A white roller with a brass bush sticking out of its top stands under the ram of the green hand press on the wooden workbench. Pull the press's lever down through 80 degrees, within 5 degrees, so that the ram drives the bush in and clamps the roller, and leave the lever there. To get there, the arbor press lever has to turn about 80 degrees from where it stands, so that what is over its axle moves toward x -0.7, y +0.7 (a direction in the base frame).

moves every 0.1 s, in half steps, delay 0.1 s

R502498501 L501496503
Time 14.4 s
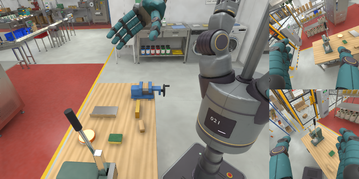C535 R495550418450548428429524566202t500381732i537616735m500616735r463616735e640471508 L574544291408538503519537591201t500620732i537383734m500383734r463383734e709462371

R495500496t500506500i500494500m500494500r500494500
R484504486502498501500t500511500i500489500m500489500r500489500
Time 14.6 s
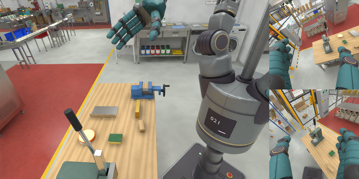C535 R495550418450548428429524566202t500382732i537615735m500615735r463615735e639470508 L573544291408538503519536591201t500620732i537383734m500383734r463383734e709462371

R466512469503494499500t500511500i500489500m500489500r500489500 L502498501
R447522449505490498500t500509499i500489499m500489499r500489499
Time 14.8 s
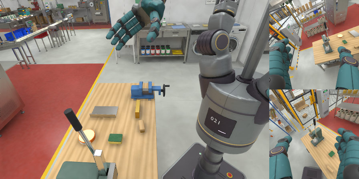C535 R493551416451549428428523565190t500389733i537608735m500608735r463608735e637470509 L574544291408538503518536591201t500620732i537383734m500383734r463383734e709462371

R431530435507488499500t500507499i500489499m500489499r500489499
R424534427507488499500t500506500i500489500m500489500r500489500
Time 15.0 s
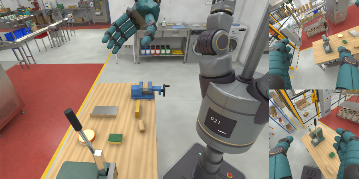C535 R487554410455551427425523562179t500394732i537601735m500601735r463601735e626467509 L574544291408538503518537591201t500620732i537383734m500383734r463383734e709462371

R427534426507490499500t500507500i500488500m500488500r500488500
R429532425506490501500t500508500i500487500m500487500r500487500
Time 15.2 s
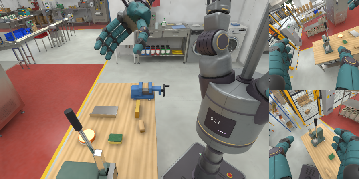C535 R477559401460555426422522559166t500398732i537592735m500592735r463592735e604462504 L573544291408538503518536591201t500620732i537383734m500383734r463383734e709462371

R434532425505490503500t500508500i500488500m500488500r500488500
R434534425505490503500t500509499i500488500m500488500r500488500
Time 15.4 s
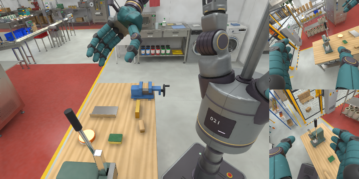C535 R471562395463557426420521556155t500402732i537586734m500586734r463586734e597462502 L573544291408538503518536591201t500620732i537383734m500383734r463383734e709462371

R435536423505492503500t500509499i500487500m500487500r500487500
R435538421505492503500t500510500i500488500m500488500r500488500
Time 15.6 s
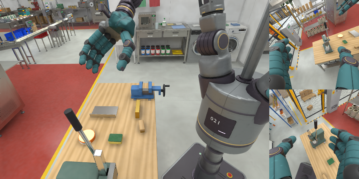C535 R464567387467559426417520553143t500407732i537579734m500579734r463579734e583461496 L574544291408538503518537591201t500620732i537383734m500383734r463383734e709462371

R440542421505490503500t500510500i500488500m500488500r500488500
R442544420506490501500t500511500i500488500m500488500r500488500
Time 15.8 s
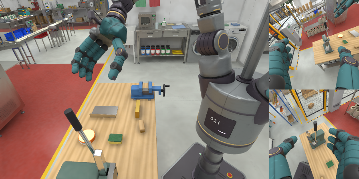C535 R456573376472561426415519549127t500414732i537570734m500570734r463570734e566462486 L573544291408538503518537591201t500620732i537383734m500383734r463383734e709462371

R449546421505492503500t500511500i500488500m500488500r500488500
R457546422505492503500t500512500i500488500m500488500r500488500
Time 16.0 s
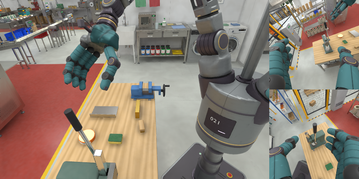C535 R451577370475563427413518546117t500419732i537564734m500564734r463564734e560464482 L573544291408538503518537591201t500620732i537383734m500383734r463383734e709462371

R470540437504494502500t500512500i500495500m500495500r500495500
R483528457503496504500t500511500i500495500m500495500r500495500
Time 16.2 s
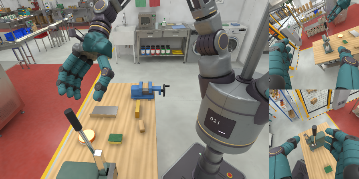C535 R447583362478565427411518543104t500425732i537557734m500557734r463557734e551466475 L573544291408538503518536591201t500620732i537383734m500383734r463383734e710462371

R492512479t500512500 L505496504
R501500494t500512500
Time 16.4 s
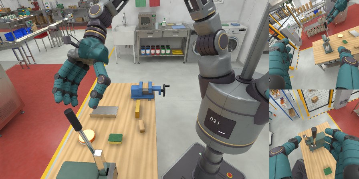C535 R445586358479566428410517541094t500433732i537555734m500555734r463555734e545469470 L573544291408538503518536591201t500620732i537383734m500383734r463383734e710462372

Rt500501500i500499500m500499500r500499500
Rt500505500i500496500m500496500r500496500
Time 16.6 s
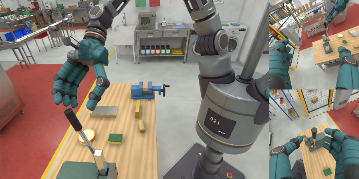C535 R445586358478566428410516542088t500438732i537554734m500554734r463554734e545469470 L573544291408538503518536591201t500620732i537383734m500383734r463383734e710462372

Ri500499500m500499500r500499500
Rt500505500
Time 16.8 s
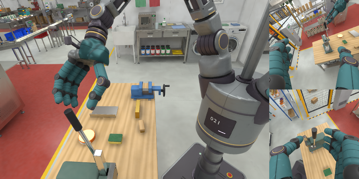C535 R445586358478565428411516542086t500438732i537553735m500553735r463553735e545469470 L574544291408538503518536591201t500620732i537383734m500383734r463383734e710462372

Ri500499500m500499500r500499500
R502494505t500509498i500496499m500496499r500496499
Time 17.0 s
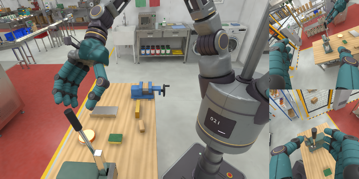C535 R445586358478565428411516542083t500441732i537553735m500553735r463553735e545469470 L573544291408539503518536591201t500620732i537383734m500383734r463383734e710462371

Rt500502500i500501500m500501500r500501500
hold
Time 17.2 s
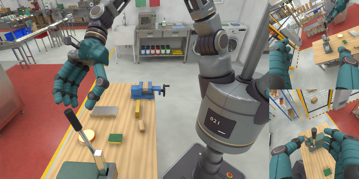C535 R445586358477565428411516542077t500445731i537551734m500551734r463551734e545469470 L573544291408538503519536591201t500620732i537383734m500383734r463383734e710462371

hold
hold
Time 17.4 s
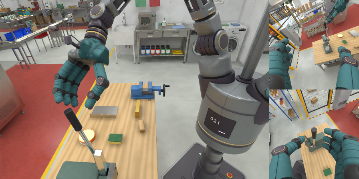C535 R445585358477565428411516542081t500444732i537553734m500553734r463553734e545469470 L573544291408538503519536591201t500620732i537383734m500383734r463383734e710462371

R501502494t500503500i500497500m500497500r500497500
R499510488t500509500i500491500m500491500r500491500
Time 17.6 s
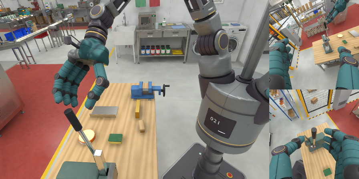C535 R445586358477565428411516542081t500444732i537553734m500553734r463553734e545469470 L573544291408538503519536591201t500620732i537383734m500383734r463383734e710462371

R496518480t500512500i500488500m500488500r500488500
R494524475t500512500i500488500m500488500r500488500
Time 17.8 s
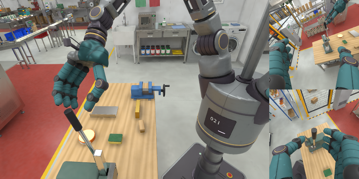C535 R445587356478565428411516542072t500448732i537548735m500548735r463548735e544469469 L573544291408538503518536591201t500620732i537383734m500383734r463383734e710462371

R494524471t500512500i500488500m500488500r500488500
R493524472t500502500i500499500m500499500r500499500
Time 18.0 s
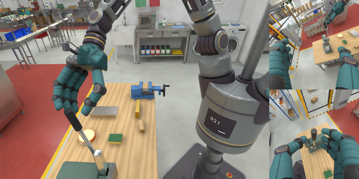C535 R444590353478565428411516542057t500455732i537541734m500541734r463541734e542470467 L573544291408538503518536591201t500620732i537383734m500383734r463383734e710462371

R494520475t500509498i500496499m500496499r500496499
R496518480t500504500i500496500m500496500r500496500
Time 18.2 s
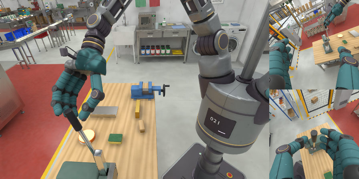C535 R442593350478565428411516542051t500459732i537538735m500538735r463538735e539472465 L573544291408538503518536591201t500620732i537383734m500383734r463383734e710462371

R498512486t500509500i500490500m500490500r500490500
R500506491t500510501i500489501m500489501r500489501
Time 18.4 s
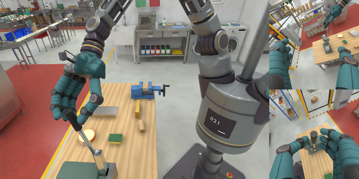C535 R442595348478566428411516542044t500463731i537535734m500535734r463535734e537473463 L573544291408538503518536591201t500620732i537383734m500383734r463383734e710462372

Rt500511500i500488500m500488500r500488500
R503498499t500512500i500488500m500488500r500488500
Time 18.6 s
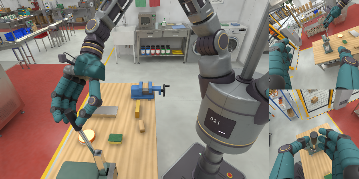C535 R442596347478565428411516542028t500470732i537527735m500527735r463527735e536474462 L573544291408538503518536591201t500620732i537383734m500383734r463383734e710462372

R502498501t500502499i500498499m500498499r500498499
R501500498t500508496i500498498m500496497r500498498
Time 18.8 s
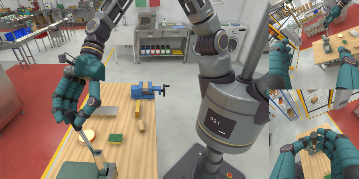C535 R442596347478565428411516542023t500473732i537521735m500525736r463521735e536474462 L573544291408538503519536591201t500620732i537383734m500383734r463383734e710462372

Rt500515493i500496497m500491496r500496497
R501500498t500519492i500492497m500489496r500492497
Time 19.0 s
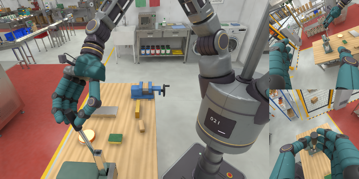C535 R442597346478565428411516542023t500474731i537522733m500525734r463522733e535474462 L574544291408538503518536591201t500620732i537383734m500383734r463383734e710462371

R506498501499498502500t500516494i500494498r500494498
R514496502499494506500t500516494i500496499m500487496r500495499
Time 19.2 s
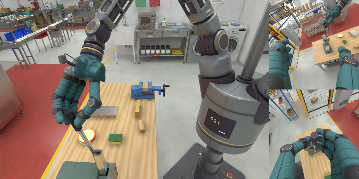C535 R442597346478565428411516542021t500476730i537517732m500525734r463519732e535474462 L574544291408538503519536591201t500620732i537383734m500383734r463383734e710462371

R530494501499488513500m500486496
R548494501500480518500i500498500m500484495r500493498
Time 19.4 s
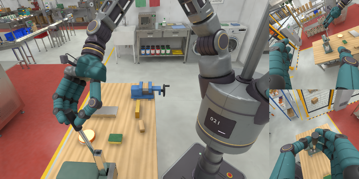C535 R444596346477564427408511539021t500478730i537515731m500527735r463520733e536474464 L573544291408539504519536591201t500620732i537383734m500383734r463383734e710462371

R564494499501474522500m500483495
R572496496500472524500
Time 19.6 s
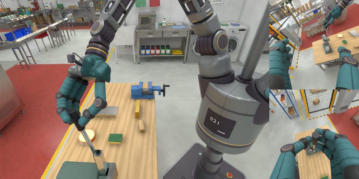C535 R449596346478563425405503531021t500478730i537515731m500527735r463519733e538473467 L573544291408539504519536591201t500620732i537383734m500383734r463383734e710462371

R575500495502470525500
R575502495504468524500
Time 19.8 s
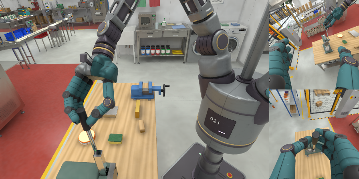C535 R454596346478561424403496524021t500478730i537515732m500527735r463519733e539472468 L573544291408538504519536591201t500620732i537383734m500383734r463383734e710462372

R571506494506468525500
R571510494507468523500
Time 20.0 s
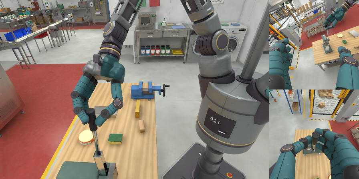C535 R463596345480561423402483511021t500478730i537515732m500527735r463519733e541471471 L573544291408539503519536591201t500620732i537383734m500383734r463383734e710462371

R571514494509470524500
R571516496509470524500
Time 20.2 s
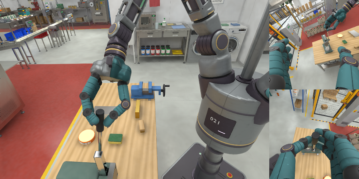C535 R470598344482562423404473501021t500477730i537514731m500527735r463519733e543470472 L573544291408539504519536591201t500620732i537383734m500383734r463383734e709462371

R569520495511470523500
R566522496511470523500
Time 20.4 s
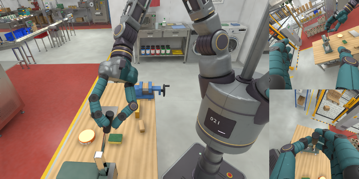C535 R476600344484563424407464490021t500478730i537514731m500527735r463519733e544469472 L573544291408539504519536591201t500620732i537383734m500383734r463383734e709462371

R564526495514472522500
R562528494514472522500
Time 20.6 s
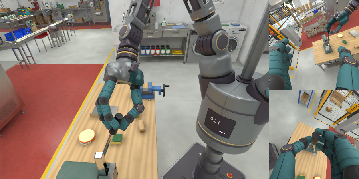C535 R481602343485565425411458482021t500478730i537514731m500527735r463519733e545469472 L573544291408539503519536591201t500620732i537383734m500383734r463383734e710462371

R562530496516472523500
R562534496518474524500t500513495m500483494r500492497
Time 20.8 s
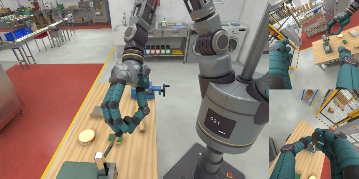C535 R489606342485568428419450469020t500477730i537514731m500526735r463520733e546469472 L573544291408539503519536591201t500620732i537383734m500383734r463383734e710462371

R559536497518476522500
R557540496518476522500
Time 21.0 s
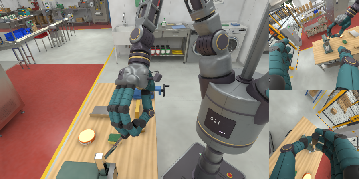C535 R494609342484572432427445459021t500477730i537514731m500526735r463519733e546468471 L573544291408539503519536591201t500620732i537383734m500383734r463383734e710462371

R557544496520476523500
R554548497522478524500e464520483
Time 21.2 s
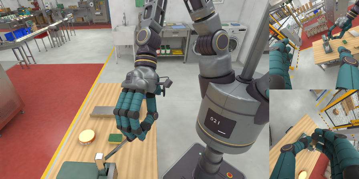C535 R498612341483574435433443452020t500477730i537514731m500526735r463519732e545469470 L573544291408539503519536591201t500620732i537383734m500383734r463383734e710462371

R554552497522480524500e459522474
R552554498523480522500e463520461
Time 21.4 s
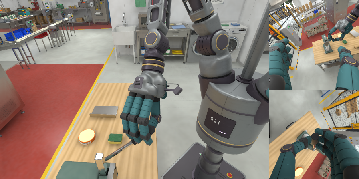C535 R503617341480578440443442442020t500477730i537514731m500525734r463519732e543470469 L574544291408538503518536591201t500620732i537383734m500383734r463383734e710462371

R549556499524480520500
R545556499526482521500
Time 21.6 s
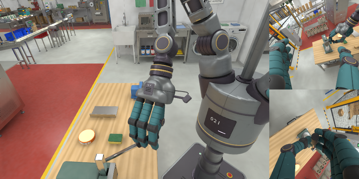C535 R507622340477581446452442434019t500477730i537514731m500525734r463519732e539472466 L574544291408538503518536591201t500620732i537383734m500383734r463383734e710462371

R547562500528484520500
R545568499528486520500
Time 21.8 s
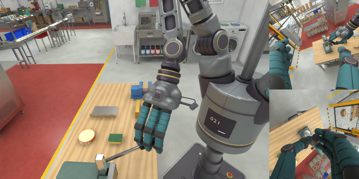C535 R512629340470583453464445425018t500479730i537514731m500525734r463520732e535474456 L573544291408539503518536591201t500620732i537383734m500383734r463383734e710462371

R540566499527488517500
R534562498526490515500
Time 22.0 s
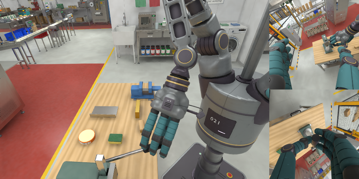C535 R514633339465584458470448420018t500479730i537514731m500525734r463520732e534476451 L573544291408539503518536591201t500620732i537383734m500383734r463383734e710462372

R529554500522492510500
R522546501519492507500
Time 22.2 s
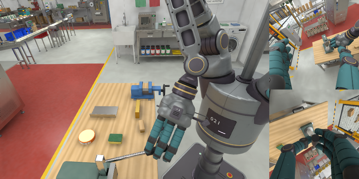C535 R517639339459585466477454414017t500478730i537514731m500524734r463521732e530480437 L574544291408538503518536591201t500620732i537383734m500383734r463383734e710462372

R515534505512496503500
R511522505507498499500t500512496r500490498e484520473
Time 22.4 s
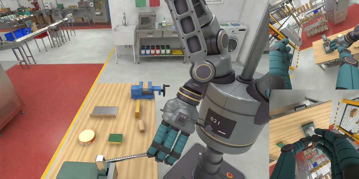C535 R518642339457585469481458412016t500478730i537514731m500523734r463521732e530482432 L574544291408539503518536591201t500620732i537383734m500383734r463383734e710462372

R508514506504500495500
hold
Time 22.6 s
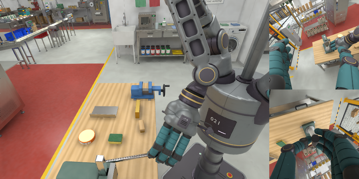C535 R518643339456585470481459411016t500479730i537514731m500523734r463521732e529483430 L574544291408538503518536591201t500620732i537383734m500383734r463383734e710462371

hold
hold
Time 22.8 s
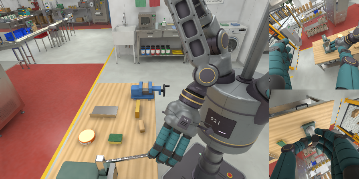C535 R519643339456585470481459411016t500479731i537514731m500523734r463521732e529483430 L574544291408538503518536591201t500620732i537383734m500383734r463383734e710462371

R504504506t500509496m500490496r500492498
R502500505500500491500t500503499m500497499r500497500
R502498505501500489500t500499500i500501500m500501500r500501500
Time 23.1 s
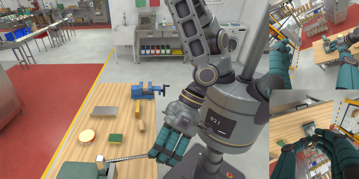C535 R519643339457585470481459411017t500478731i537514731m500524734r463521732e529483431 L574544291408538503518536591201t500620732i537383734m500383734r463383734e710462371

R501494507t500499500i500502500m500501500
R503488508t500498500i500503500m500502500r500501500
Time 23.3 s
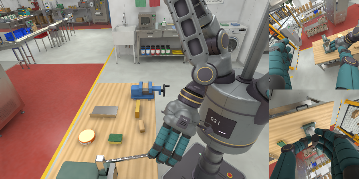C535 R519643339459586470481460411020t500477731i537514731m500525735r463523732e529482432 L574544291408538503519536591201t500620732i537383734m500383734r463383734e710462371

R508480511i500503500m500501499r500501499
R515462516499502497500t500493500i500509501m500504499r500505500
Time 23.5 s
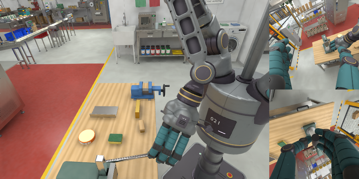C535 R519642339460587470480460410022t500476731i537515731m500527735r463524732e530481433 L574544291408538503519536591201t500620732i537383734m500383734r463383734e710462371

R523446522t500486500i500516502m500510499r500514501
R529430527t500482500m500515499r500519502
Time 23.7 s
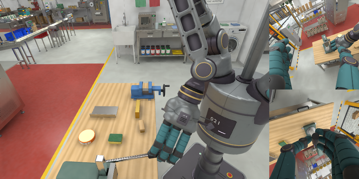C535 R521638341460587470480460411029t500473731i537522732m500530734r463526732e534477438 L573544291408538504519536591201t500620732i537383734m500383734r463383734e710462371

R534424531t500480501i500517501m500519500r500521502
R533422529t500480500i500525501m500518500r500521501
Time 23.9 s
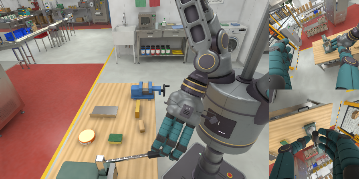C535 R523633343460587470479460411043t500465731i537530733m500537734r463535733e537474441 L574544291408538504519536591201t500620732i537383734m500383734r463383734e710462371

R530430525t500483501i500523501m500513501r500516501
R522446519i500514500m500507500r500509500
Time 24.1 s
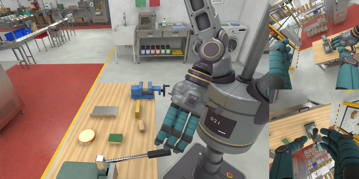C535 R527625346460586469480459411066t500454732i537541734m500548734r463548734e544469448 L574544291408538504519536591201t500620732i537383734m500383734r463383734e709462371

R514464513t500494500i500505500r500502500 L499498502
R506482507
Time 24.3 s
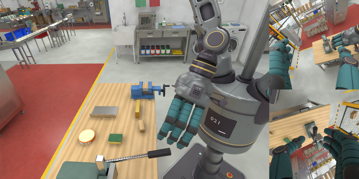C535 R530618348460586469480459411083t500444732i537555734m500555735r463556734e550465455 L574544291408538504519536591201t500620732i537383734m500383734r463383734e709462371

hold
hold
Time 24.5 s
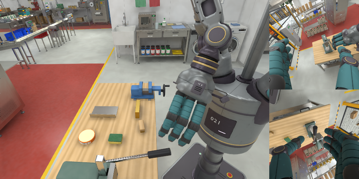C535 R531617348460587470480459411084t500443732i537555734m500555734r463556734e551465455 L574544291408538504519536591201t500620732i537383734m500383734r463383734e709462371

hold
hold
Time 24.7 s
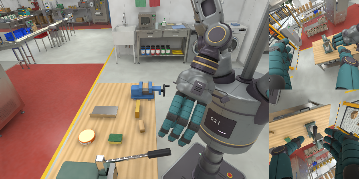C535 R530617348461587470479460411084t500442732i537555734m500555734r463556734e551465455 L574544291408538503519536591201t500620732i537383734m500383734r463383734e709462371

hold
hold
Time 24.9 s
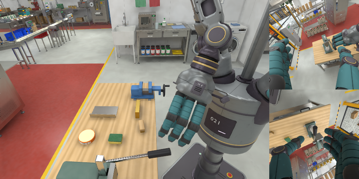C535 R530617348461587470479460411085t500442732i537555734m500555734r463556734e551465455 L574544291408538503519536591201t500620732i537383734m500383734r463383734e709462371

R500496504
hold
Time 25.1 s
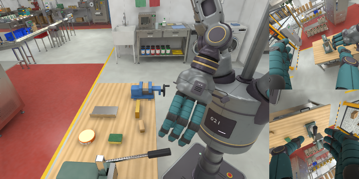C535 R530617348461587470479460411085t500442732i537555734m500555734r463556734e551465455 L574544291408538503519536591201t500620732i537383734m500383734r463383734e709462371

hold
hold
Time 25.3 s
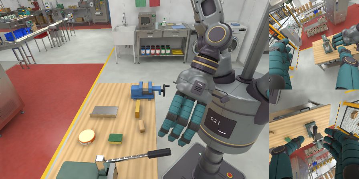C535 R530617348461587470479460411085t500442732i537555734m500555734r463556734e551465455 L574544291408538503519536591201t500620732i537383734m500383734r463383734e709462371

hold
hold
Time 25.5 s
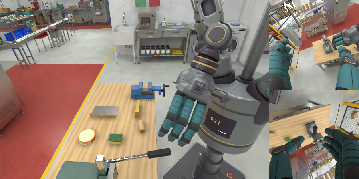C535 R530617348461587470479460411085t500442732i537555734m500555734r463556734e551465455 L574544291408538503519536591201t500620732i537383734m500383734r463383734e709462371

hold
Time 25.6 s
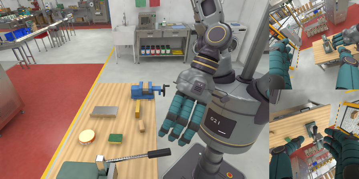C535 R530617348461587470479460411085t500442732i537555734m500555734r463556734e551465455 L574544291408538503519536591201t500620732i537383734m500383734r463383734e709462371

hold
hold
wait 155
done
